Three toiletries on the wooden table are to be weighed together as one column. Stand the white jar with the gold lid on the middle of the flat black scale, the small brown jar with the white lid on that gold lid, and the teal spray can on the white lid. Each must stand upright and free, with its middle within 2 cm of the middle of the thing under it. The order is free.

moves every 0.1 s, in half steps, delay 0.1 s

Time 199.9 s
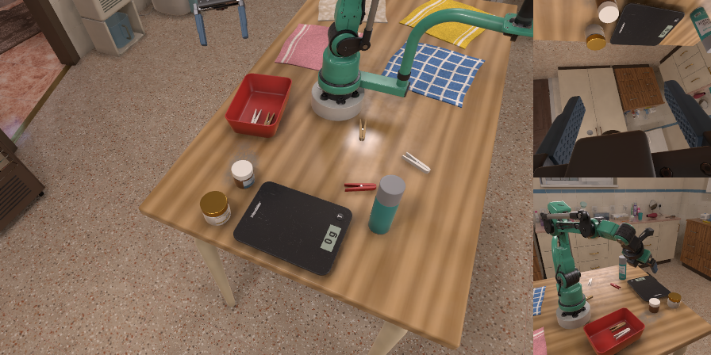C553 R473602415510573432599490504076

hold
R499510488502502500500
R496526468504506500500
R492544445508512503500
R489558431510516503500
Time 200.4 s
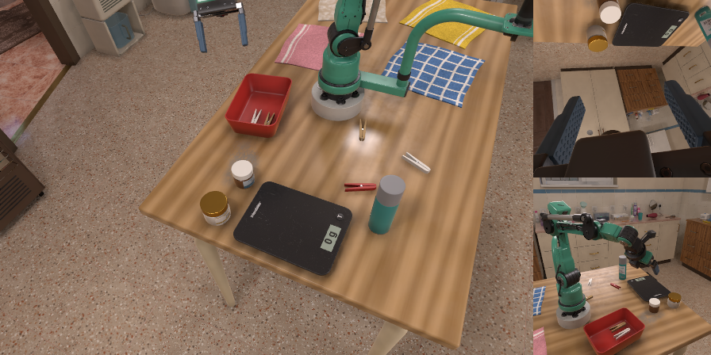C553 R473606411508574433600490501076

R490566423512520503500
R488570419516522501500
R488572417516524501500
R488572419516526501500
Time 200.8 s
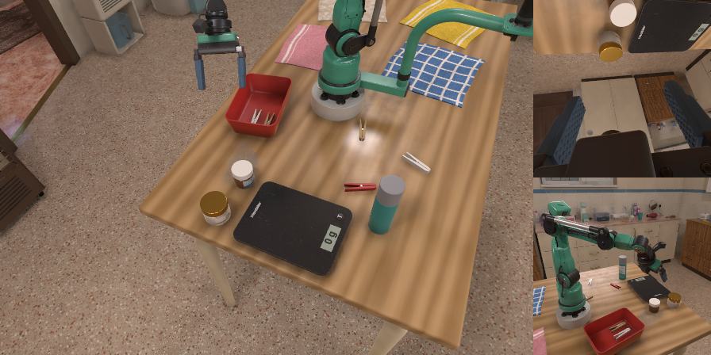C553 R470619395498580441599492486076

R488574417518526501500
R488572419518524501500
R486574421516524501500
R486574423516524501500
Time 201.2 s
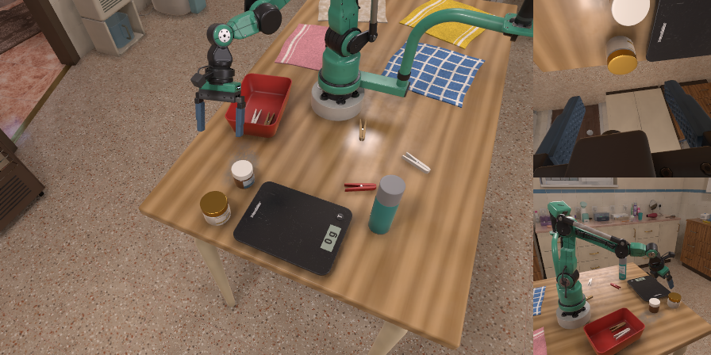C553 R468635378488587452595496468076

R488572427514520499500
R489570435512518499500
R490562449508514499500
R491550463506510498500
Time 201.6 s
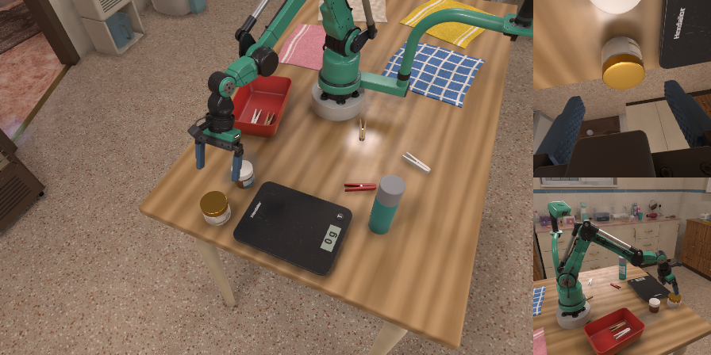C553 R465649364482591463589499455076

R494534477
R499516490502502500500
hold
hold
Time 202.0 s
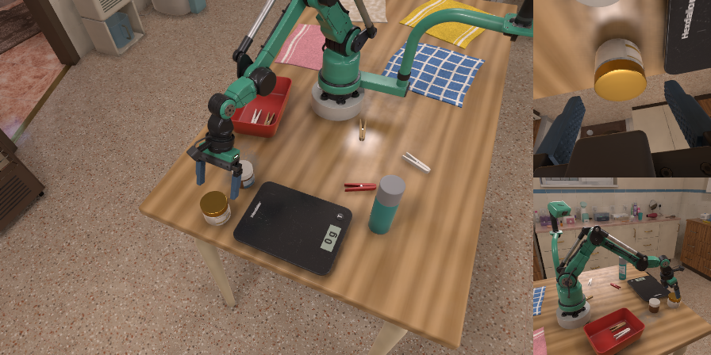C553 R464655359481592466588500452076

R498502500
R494518496
R489536489
R489546485
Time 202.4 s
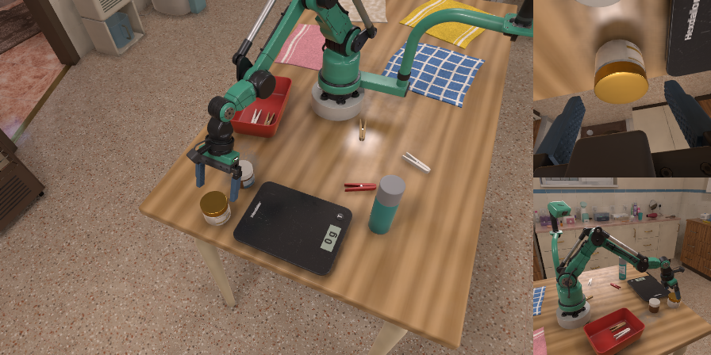C553 R464658359481592466588500452076

R489548483
R491544483
R493538485
R495530490
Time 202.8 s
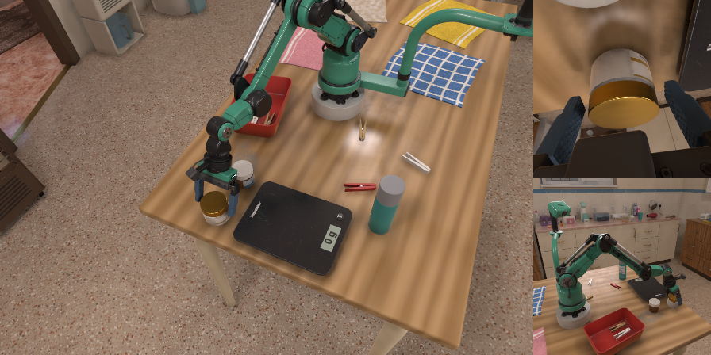C553 R461667356481592466588500452076

R495524492500500500460
R496514494500500500460
R498508496500500500460
R500502498500500500460
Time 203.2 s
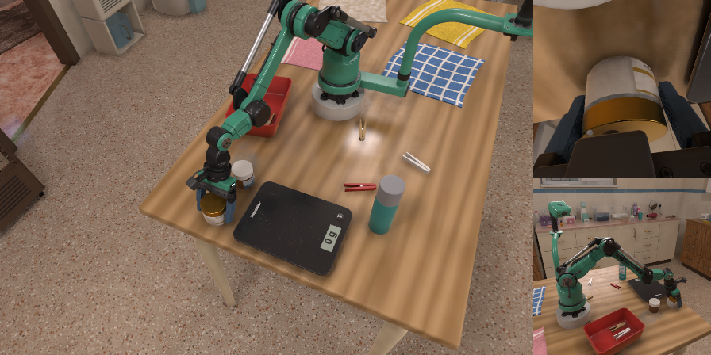C553 R461671354481592466588500452060

R500502500500500500490
R500502500500500500490
R500502500500500500490
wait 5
R504480498500498500500
R510458497500496500500
R537442491500490500500
R565438485500484500500
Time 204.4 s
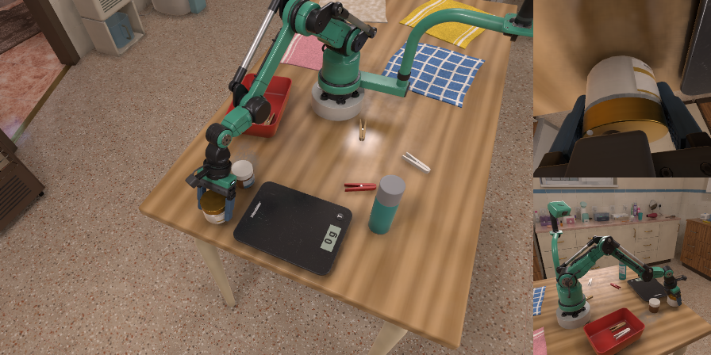C553 R461667354482592465588500453060

R592446479500476500500
R604462476500474500500
R610474474500472500500
R610484474500472500500
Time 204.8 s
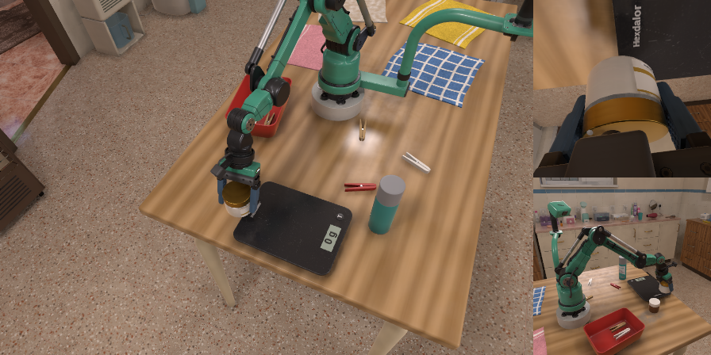C553 R478657350487592463594500467060

R602498478500476498500
R586514480500482498500
R559526486500486500500
R535532493500490500500
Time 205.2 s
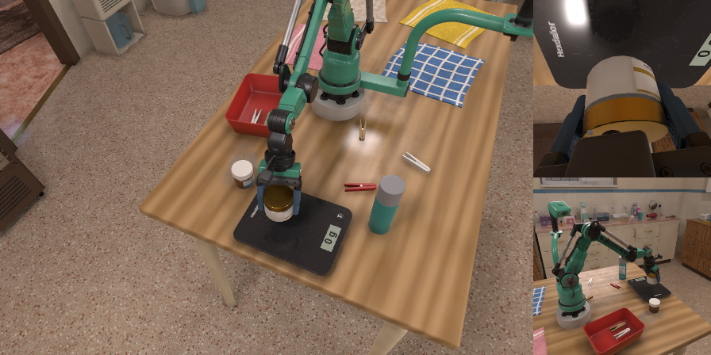C553 R499656345493592462599500483060

R514524497
hold
hold
hold
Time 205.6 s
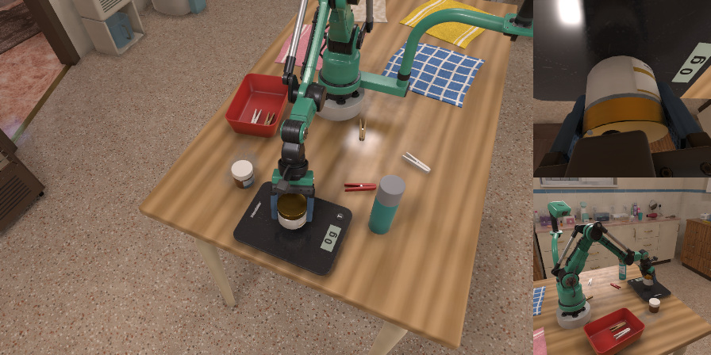C553 R504661344495592461599500487060

R498510500
R498520500
R500522500
R500518500
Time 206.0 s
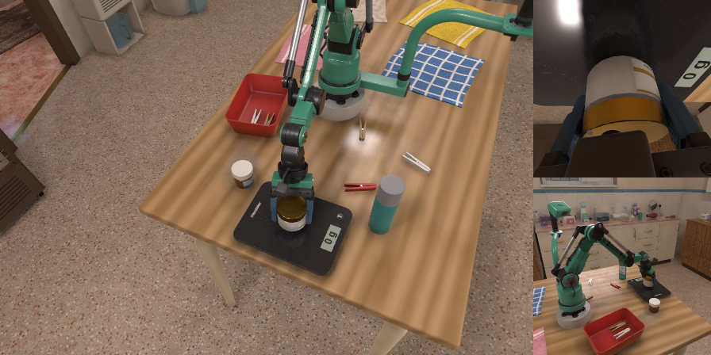C553 R503663344495592461599500487060

R500516500
R500512502
R500508500
R500504500500500500517
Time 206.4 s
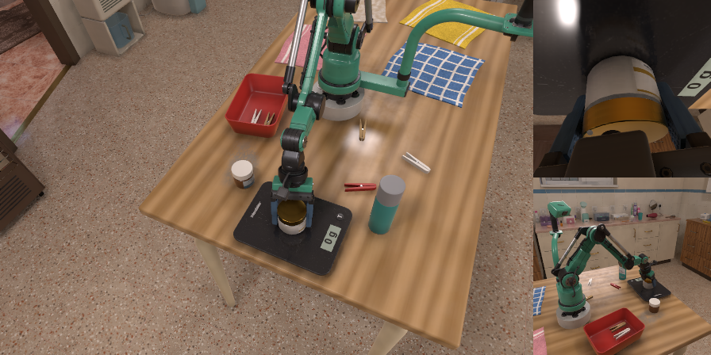C553 R503667344495592461599500487060

R500502500
hold
hold
hold
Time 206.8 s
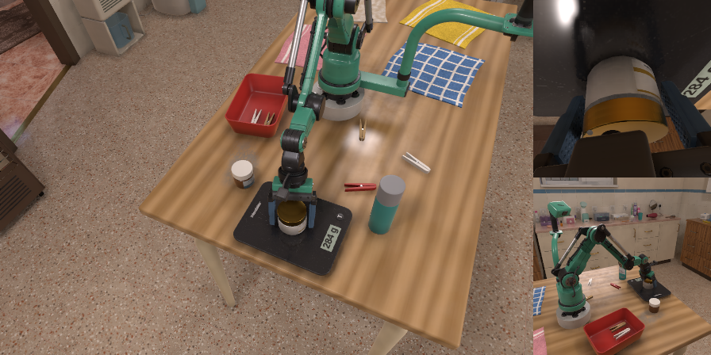C553 R503667344495592461599500487076

hold
hold
hold
R501478510
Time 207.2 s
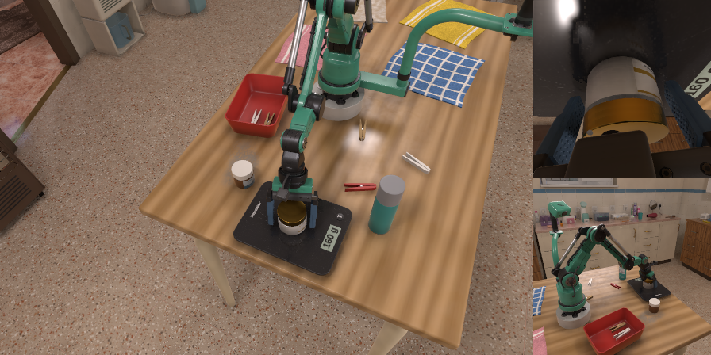C553 R503667344495592461599500487076

R502452520
R502428532500506500500
R499420540500512500500
R481430559502518500500
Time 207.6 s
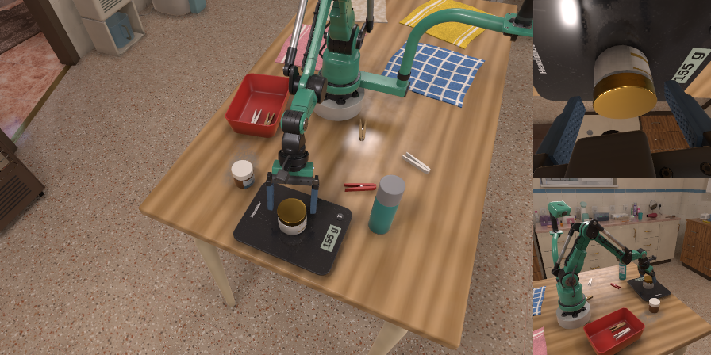C553 R504656349494592462599500485076

R462450575502522500500
R447470586502526498500
R441486588502528498500
R435500589502528500500
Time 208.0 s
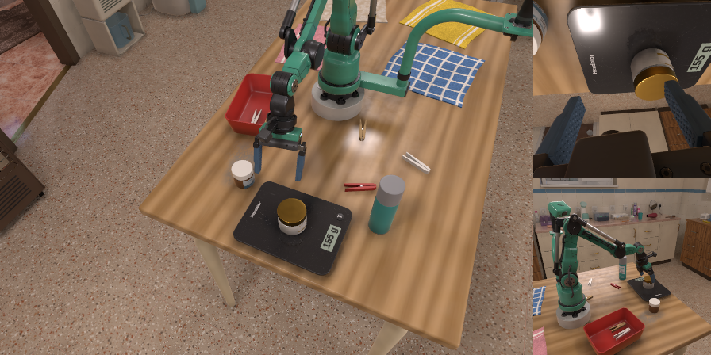C553 R496647364489593464595500469076

R433508585502526500487
R438520574502524500500
R445532558502520500500
R459542533502514500500
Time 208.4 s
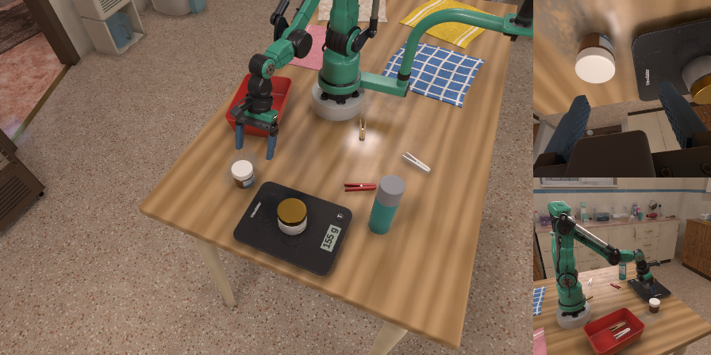C553 R483649380483593467588500453063

R473542512502510500500
R486528501
hold
hold
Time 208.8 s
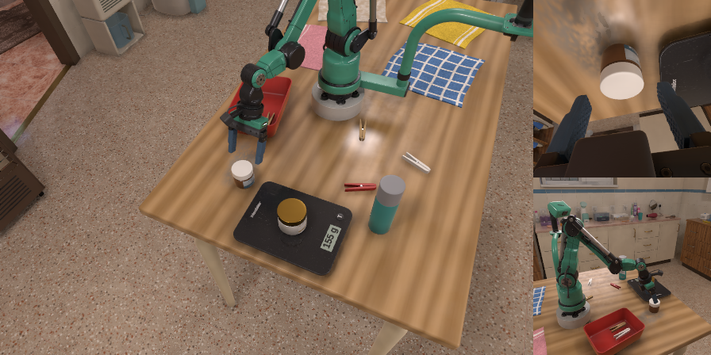C553 R478656383481593469585500448063

hold
R496518494
R491536487
R489546485
R491546485
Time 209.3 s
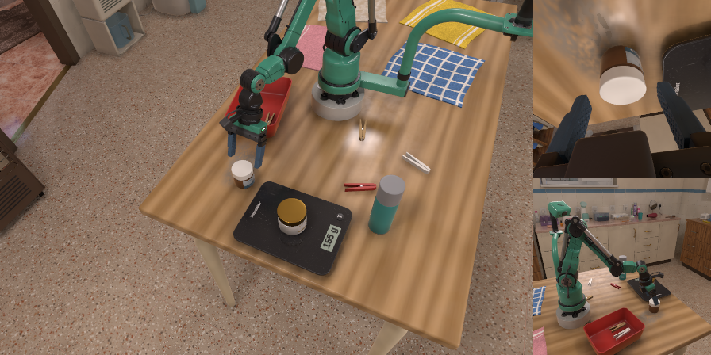C553 R477660382481593469585500448063

R491542485
R493536487
R495528490
R496522494500500500460
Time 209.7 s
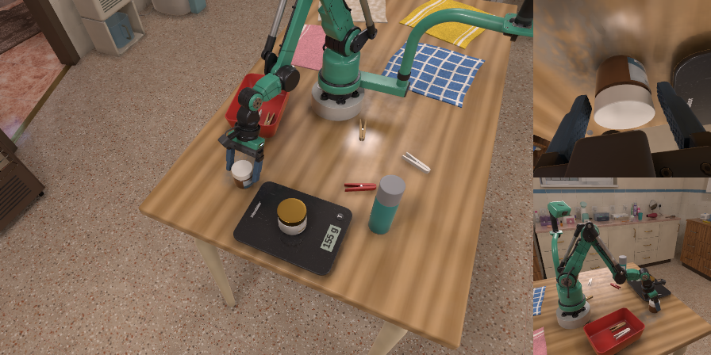C553 R475668379481593469585500448063

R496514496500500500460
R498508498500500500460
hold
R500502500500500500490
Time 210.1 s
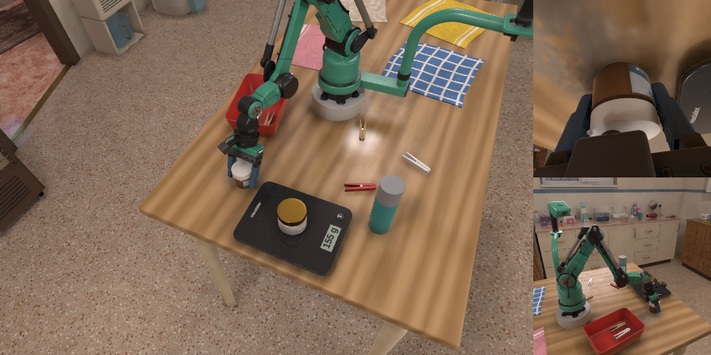C553 R475672378481593469585500448049

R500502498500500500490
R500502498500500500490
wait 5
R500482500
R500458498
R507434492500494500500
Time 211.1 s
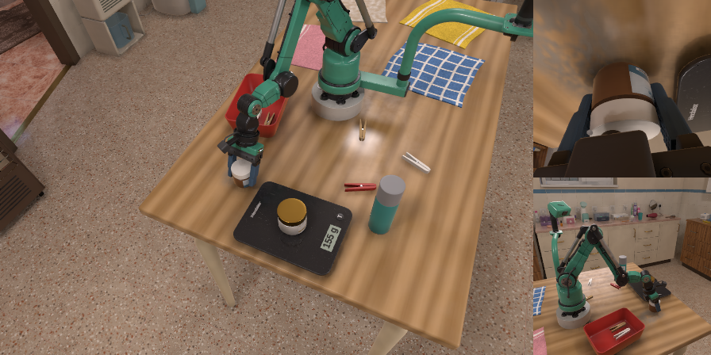C553 R475669378481593469585500448050

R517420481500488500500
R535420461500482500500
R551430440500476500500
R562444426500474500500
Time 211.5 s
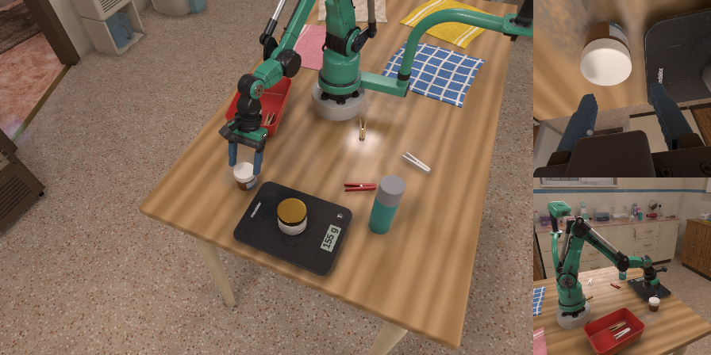C553 R480654372484593468590500456045

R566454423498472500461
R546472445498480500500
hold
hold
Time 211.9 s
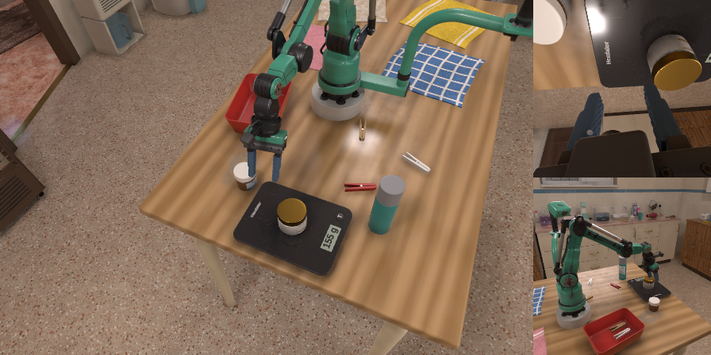C553 R490646359489593466596501471031

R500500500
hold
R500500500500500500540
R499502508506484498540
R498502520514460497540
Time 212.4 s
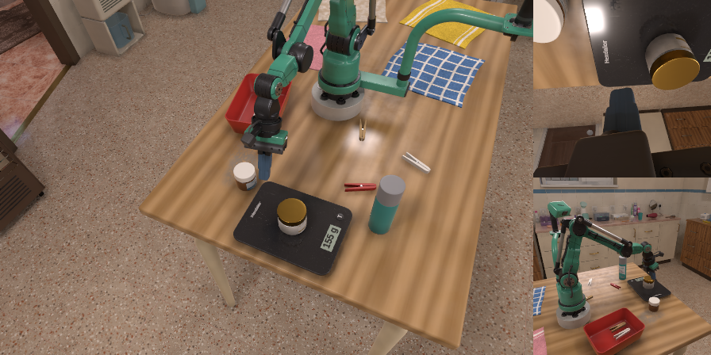C553 R490646359489593465596500471000

R498502530518442497540
R496504532520436500540
R496504530522436502534
R496504526522436504500
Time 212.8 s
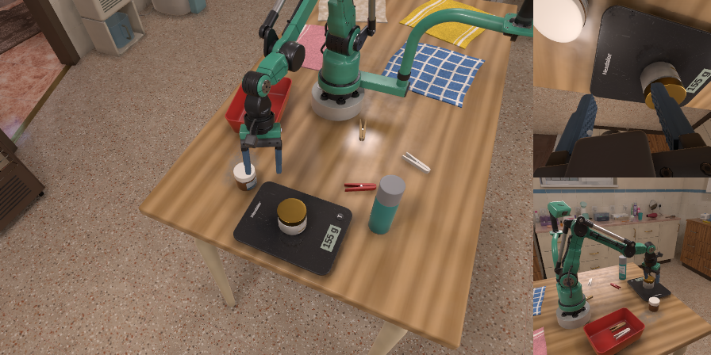C553 R490647364501597475600501505062

R496504526520438506500
R494504526519436510500
R492504525519436511500
R490506523517436513500
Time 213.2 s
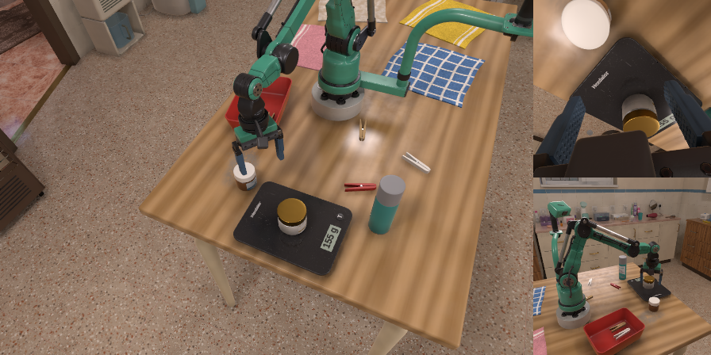C553 R489647370505599490588501548076

R490506521515436513500
R490506521515436515500
R490508521513436519500
R489508519511436519500
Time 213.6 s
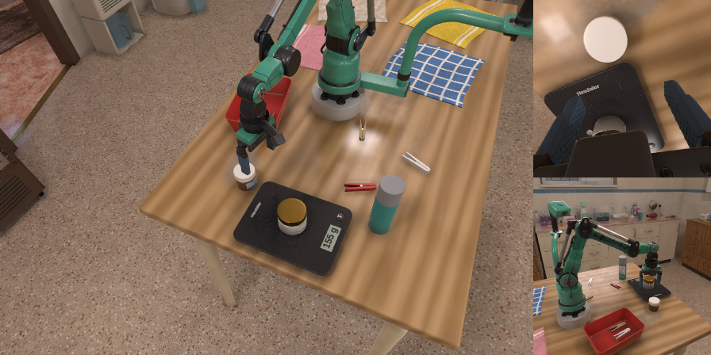C553 R487649374496600502557500582076

R487510517508436521500
R485512515506436521500
R487514513502438520500
R485516509500436520500
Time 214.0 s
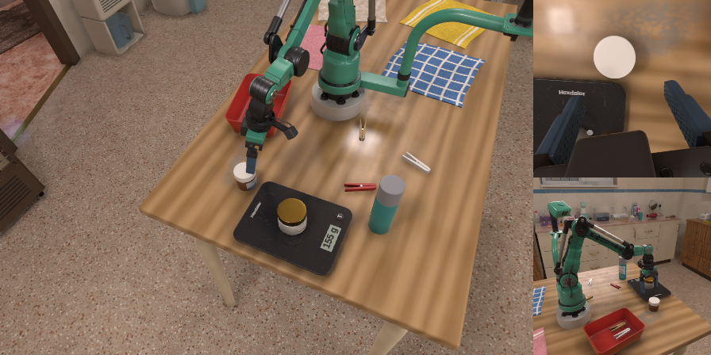C553 R484651378480598503516500599076

R485520507498440520500
R486526503496446520500
R490520499497462514500
hold
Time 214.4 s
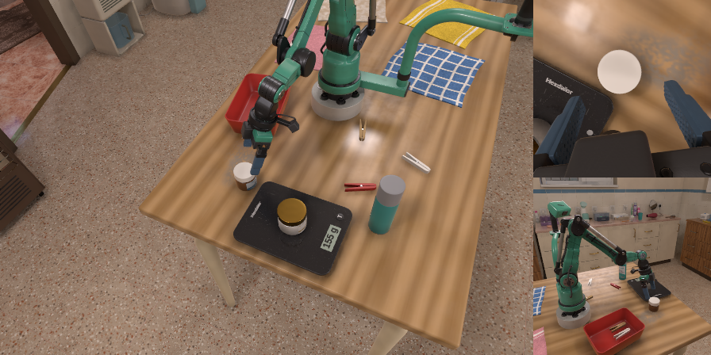C553 R482655379468594491475500597076

R498502500
hold
hold
R496512498
R490530497
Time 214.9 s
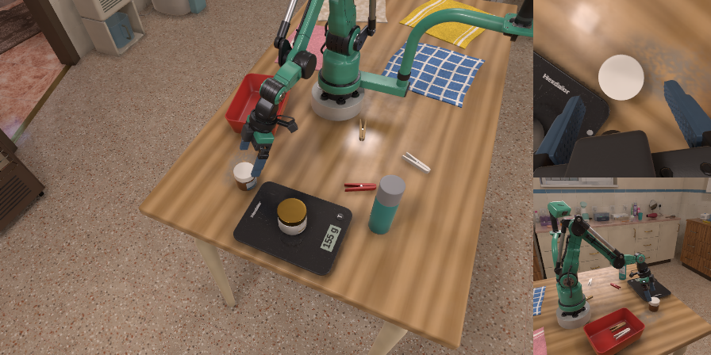C553 R481656379466593488467500594076

R486542495
R484546495
R484544495
R486540495
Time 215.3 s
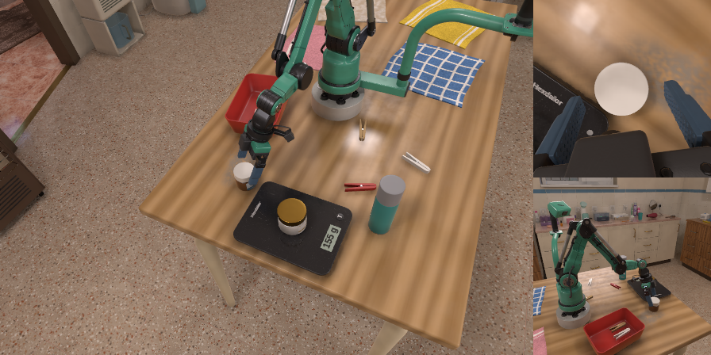C553 R478664378466593488467500594076

R488532495
R490526497500500500460
R494518498500500500460
R496510498500500500460
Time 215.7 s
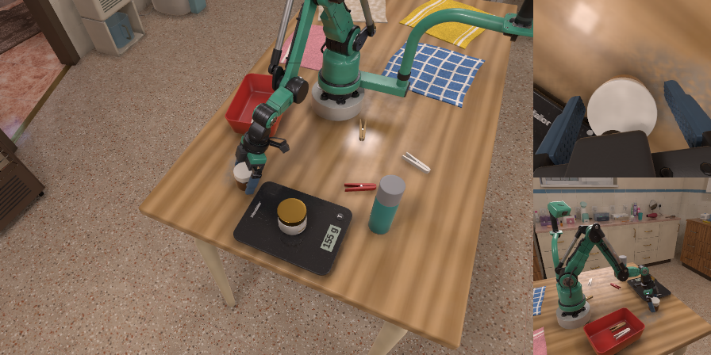C553 R476671378466593488467500594076

hold
R500500500500500500460
R500500500500500500460
R500500500500500500490
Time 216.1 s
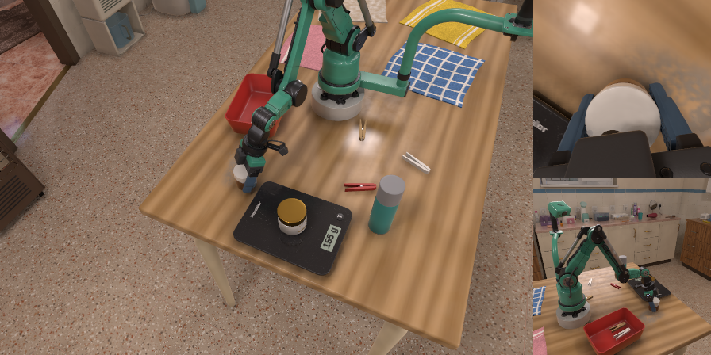C553 R475672377466593488467500594049

R500500500500500500490
R500500500500500500490
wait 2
R500480500
R502456498500498500500
R507432490500488500500
R515422481500478500500
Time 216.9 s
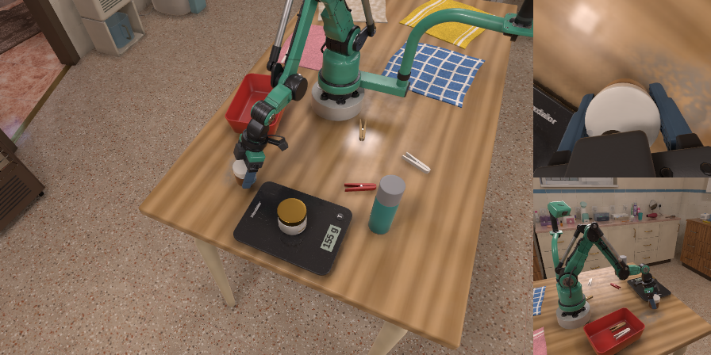C553 R476666377466593488466500594049

R527426468500468500500
R538438455500464500500
R542454447500462500500
R544462445500460500500
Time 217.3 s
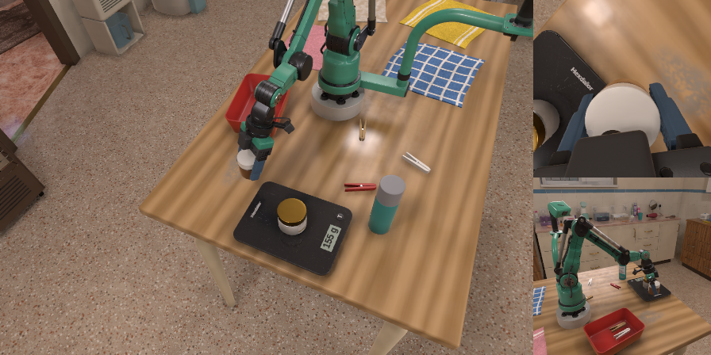C553 R482652370470593481446500584049

R544468445498460500500
R546470443498460500500
R549476442500462500500
R551480440500462500500
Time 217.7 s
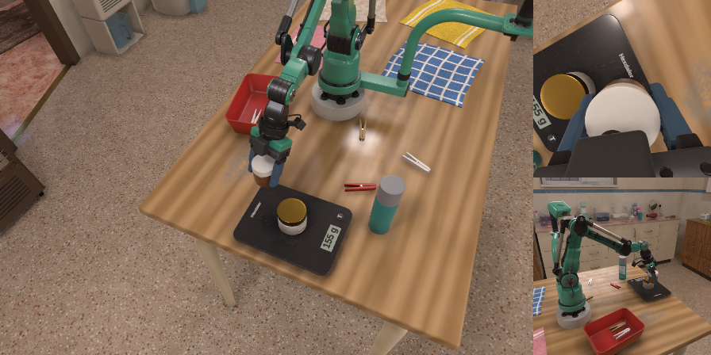C553 R491646358476593473424500565049

R551488440500464500500
R549498442500466500500
R537516457500474500500
R522528476498484500500
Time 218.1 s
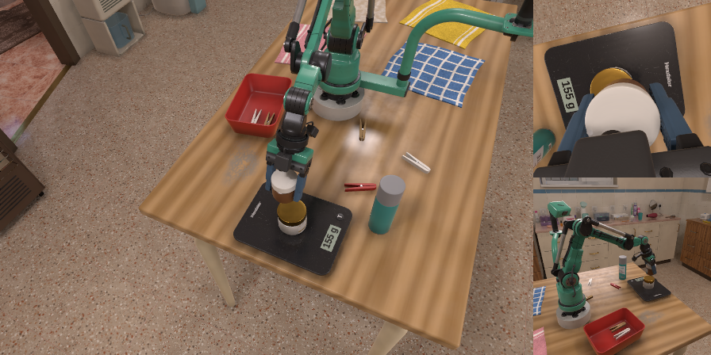C553 R501644346484593468411499545049

R509520489498492500500
R504508496
hold
hold
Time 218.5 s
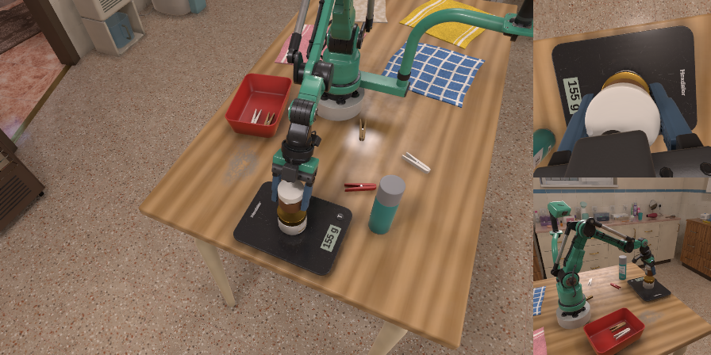C553 R503648344485593467408500540049

R500510500
R498520500
R500522500
R500518500
R500516500
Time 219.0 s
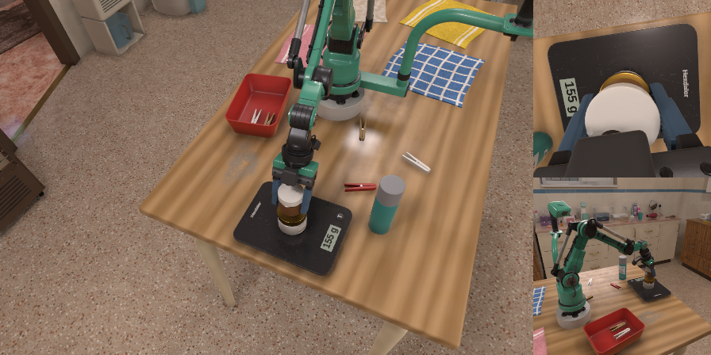C553 R503651344485593467408500540049

R500512500
R500508500
R500506500502500500527
hold
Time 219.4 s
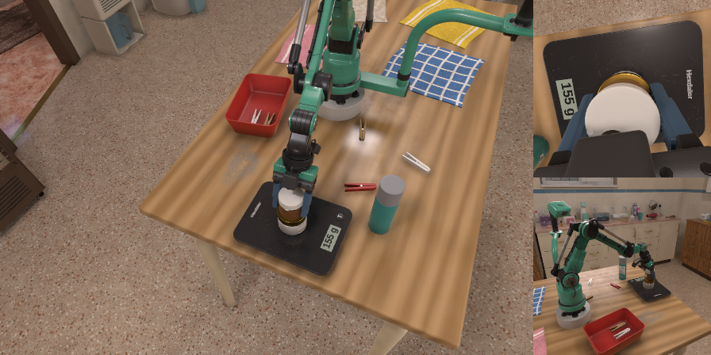C553 R503654344485593467408500540049

R500500500500500500500
hold
hold
hold
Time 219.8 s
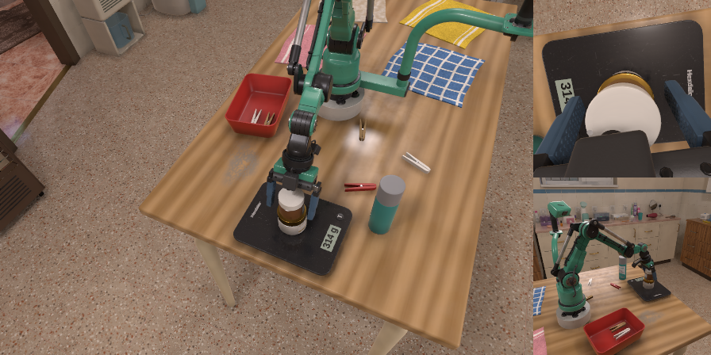C553 R503654344485593467408500540076

hold
hold
R503476510
R509448519500498500500
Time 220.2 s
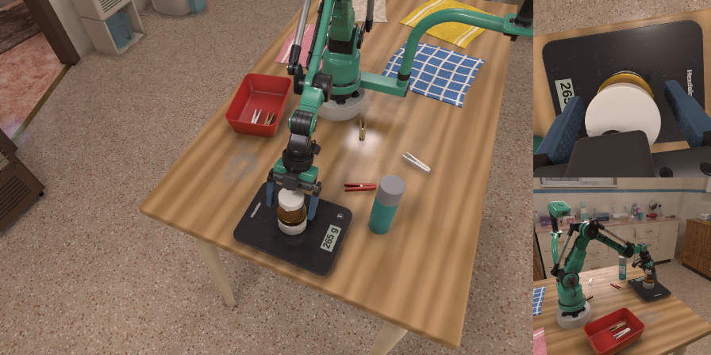C553 R503654344485593467408500540076

R514422525500492500500
R522408528500484500500
R544410525500476500500
R570422523498472500500
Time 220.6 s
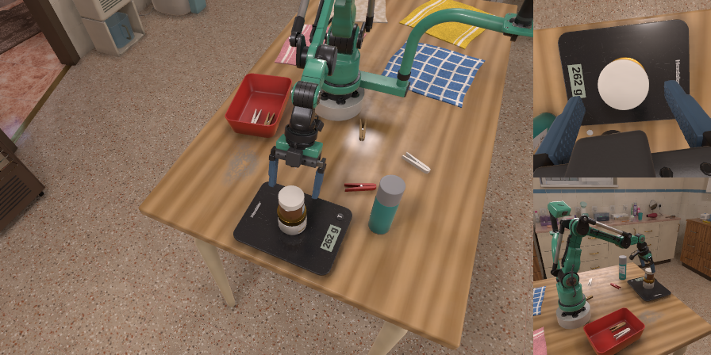C553 R506640349487593466406500535076

R593442519498468500500
R607460516498466500500
R616476511500466500500
R616488509500468500500
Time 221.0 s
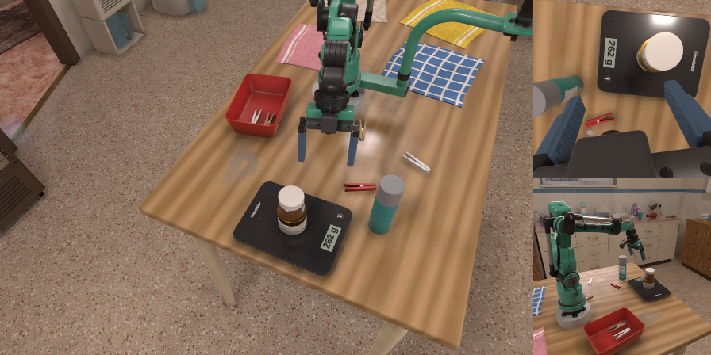C553 R523627353494593463401500514076

R606504504500472500500
R594518497500476498500
R565532491500482498500
R539538487500488500500
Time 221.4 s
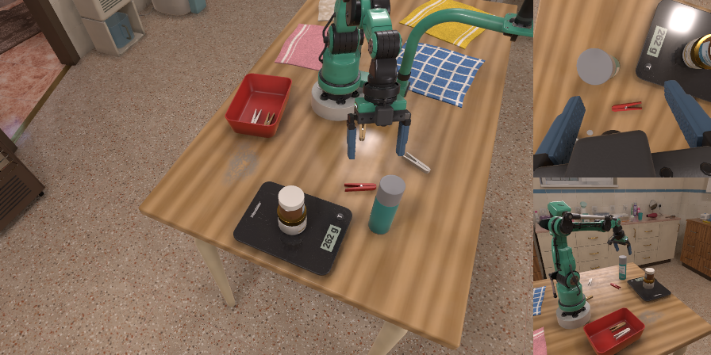C553 R544627353502593463400500495076

R517526489
hold
hold
hold
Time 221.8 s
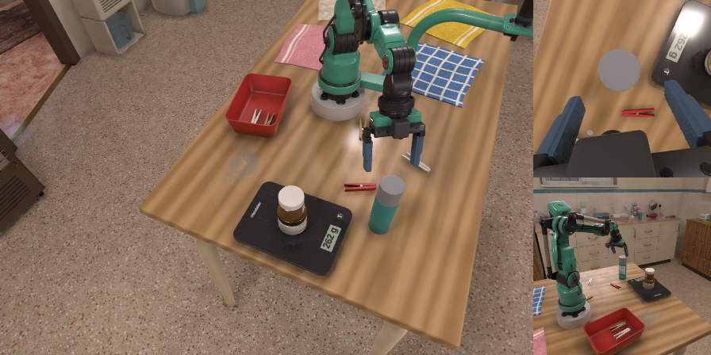C553 R550632352503593463401499489076

R501524492
R503546482
R504560476
R504560476
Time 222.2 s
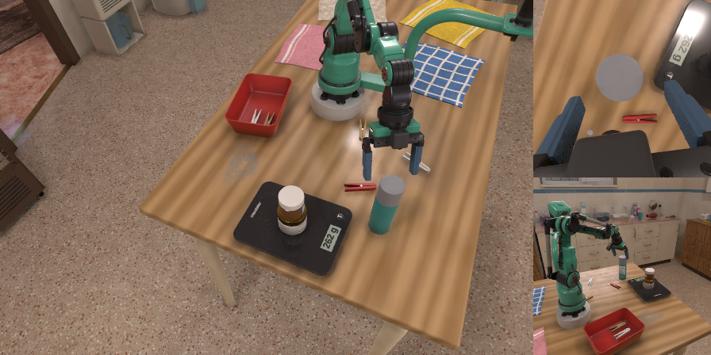C553 R550638349504593463401500489076

R504554478
R501544482
R501536486
R501528490500500500460
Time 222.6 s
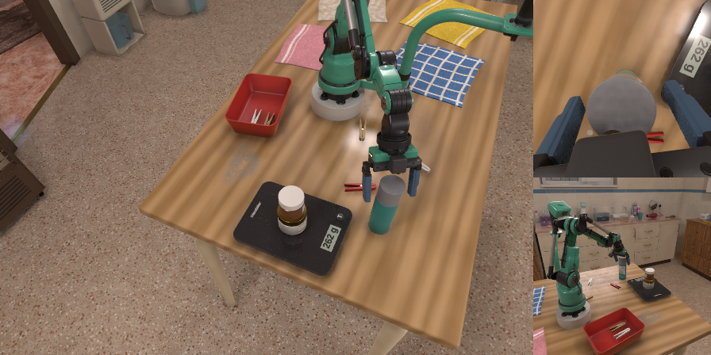C553 R551648345504593463401500489076

R501518492500500500460
R500510496500500500460
hold
R500500500500500500460
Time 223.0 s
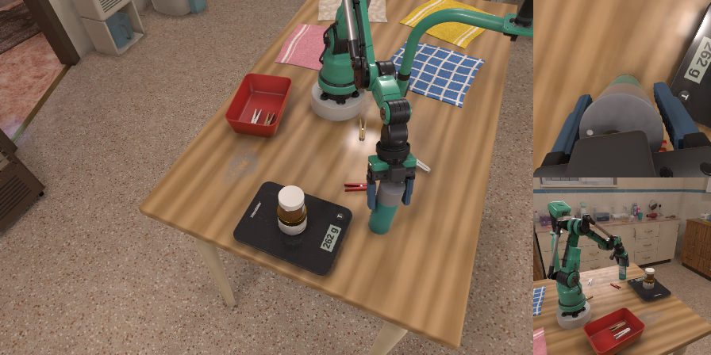C553 R551652344504593463401500489048

R500500500500498500490
R500500500500500500490
R500500500500500500490
hold
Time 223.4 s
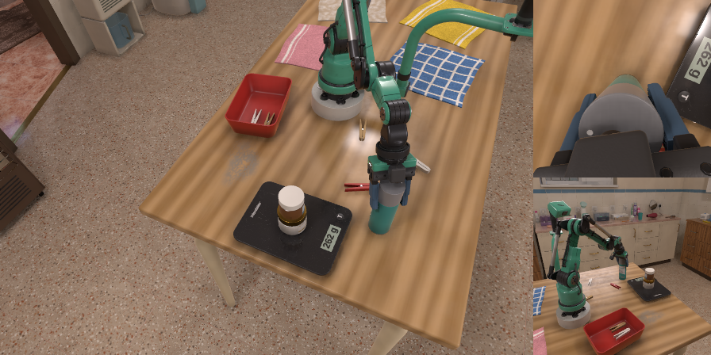C553 R551652344504593463401500489047

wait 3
R498478500
R492454499500502500500
R472430500500508500500
R452418500498514500500
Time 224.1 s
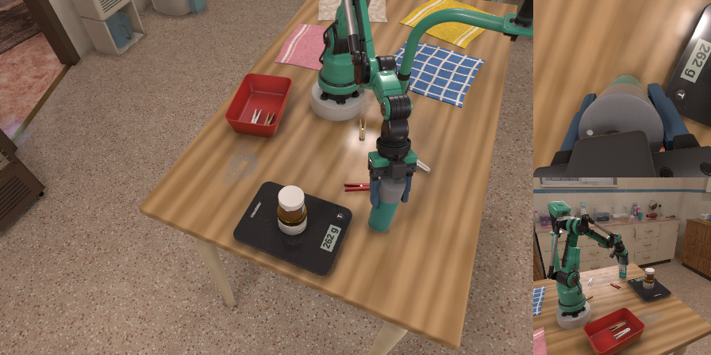C553 R550647344504593463401500489047

R430414501498518500500
R418420500500522500500
R408422499500524500500
R406426501500524500500
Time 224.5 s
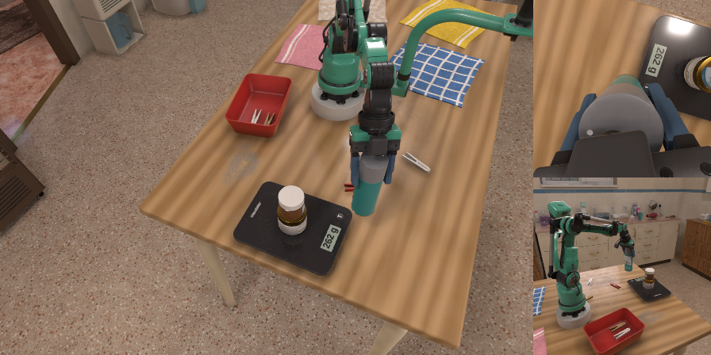C553 R537631344499593463400500501047

R404432501500522500500
R404438501500522500500
R406450499500520502500
R418464500500516502500
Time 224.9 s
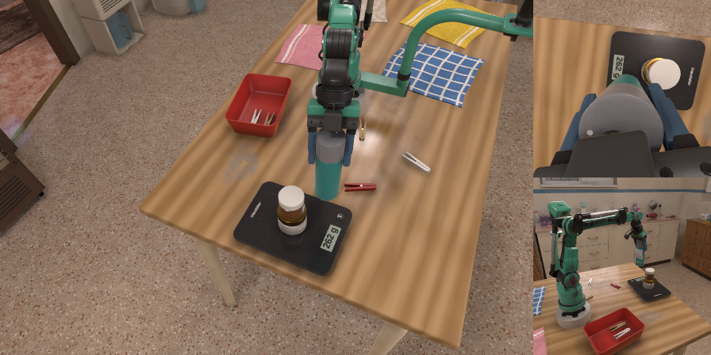C553 R517616344494593464402500517047

R440492499500512500500
R458512501498508500500
R480516500
hold
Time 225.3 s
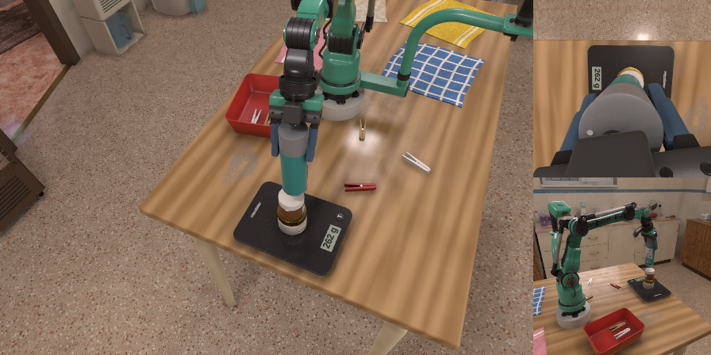C553 R504614344490593464404500526047

R500500500
hold
R500500500
R500510500
R500520500
R500522500
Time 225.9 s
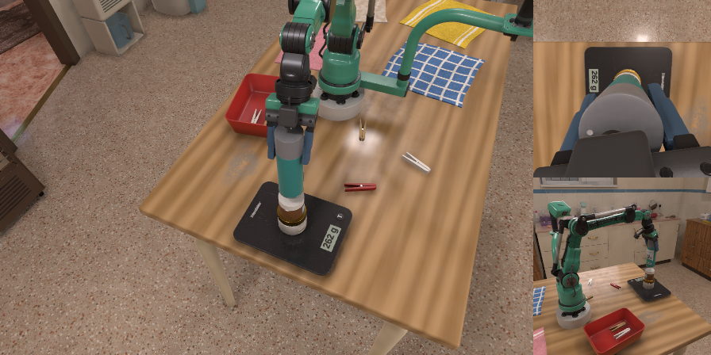C553 R503615344490593464404500527047

R500518500
R500514500
R500512500
R500508500
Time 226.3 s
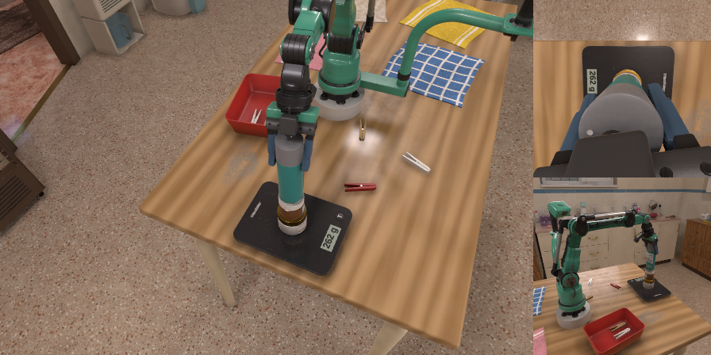C553 R503619344490593464404500527047

R500504500500500500530
R500502500
hold
hold
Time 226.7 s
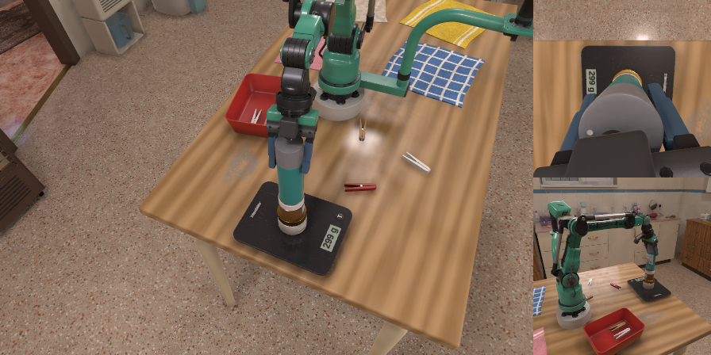C553 R503621344490593464404500527053

hold
hold
hold
hold
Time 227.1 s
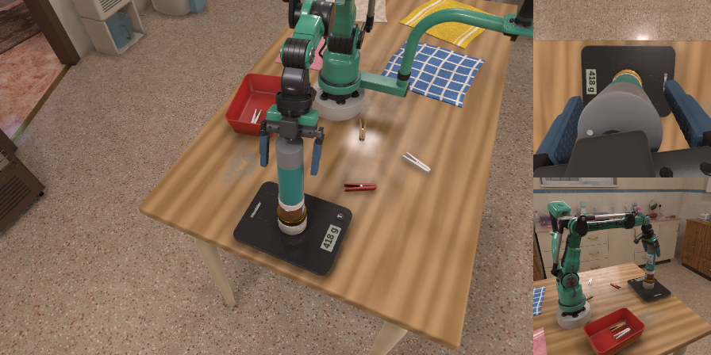C553 R503621344490593464404500527076

R505482514
R510464533
R514442551
R517430562
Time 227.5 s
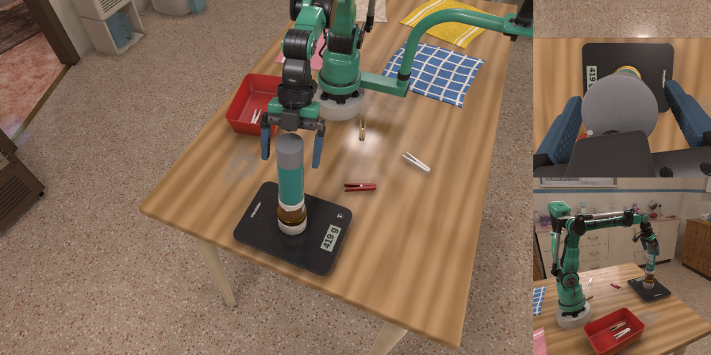C553 R504617347490593464404500527076

R521432570
R521446570
R521460564
R516474551
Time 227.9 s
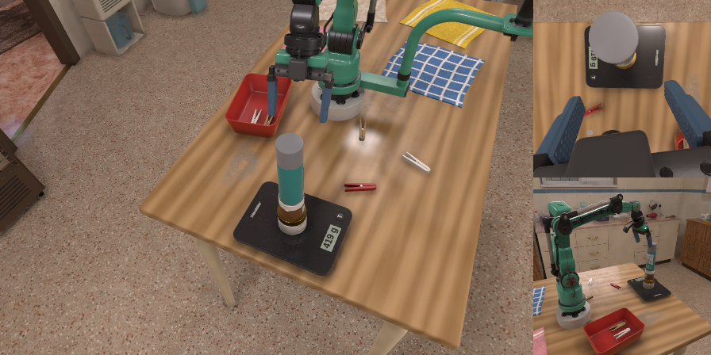C553 R508604361490593463404500527076

R510488531
hold
hold
hold
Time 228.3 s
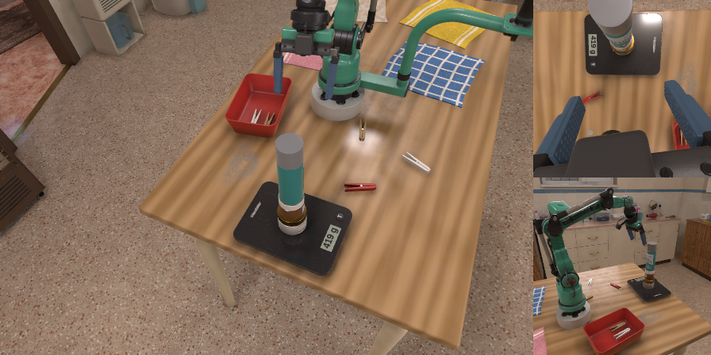C553 R510600368490593463404500527076

hold
hold
hold
hold
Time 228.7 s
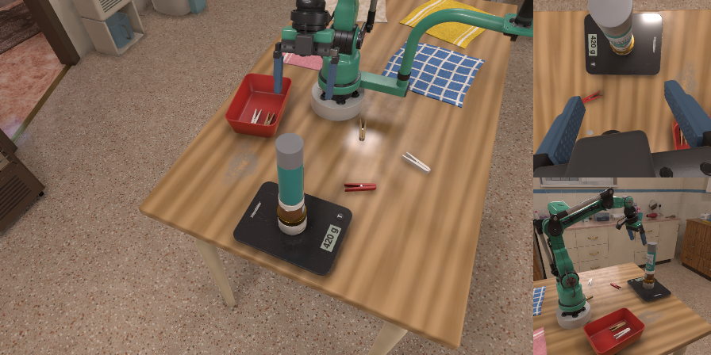C553 R510601367490593464404500527076

hold
hold
hold
hold
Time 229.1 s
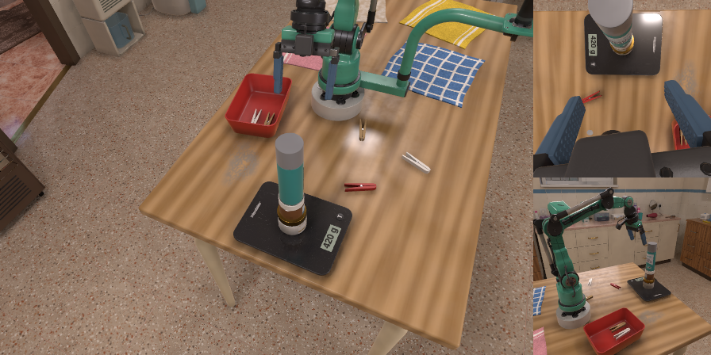C553 R510601367490593464404500527076

done
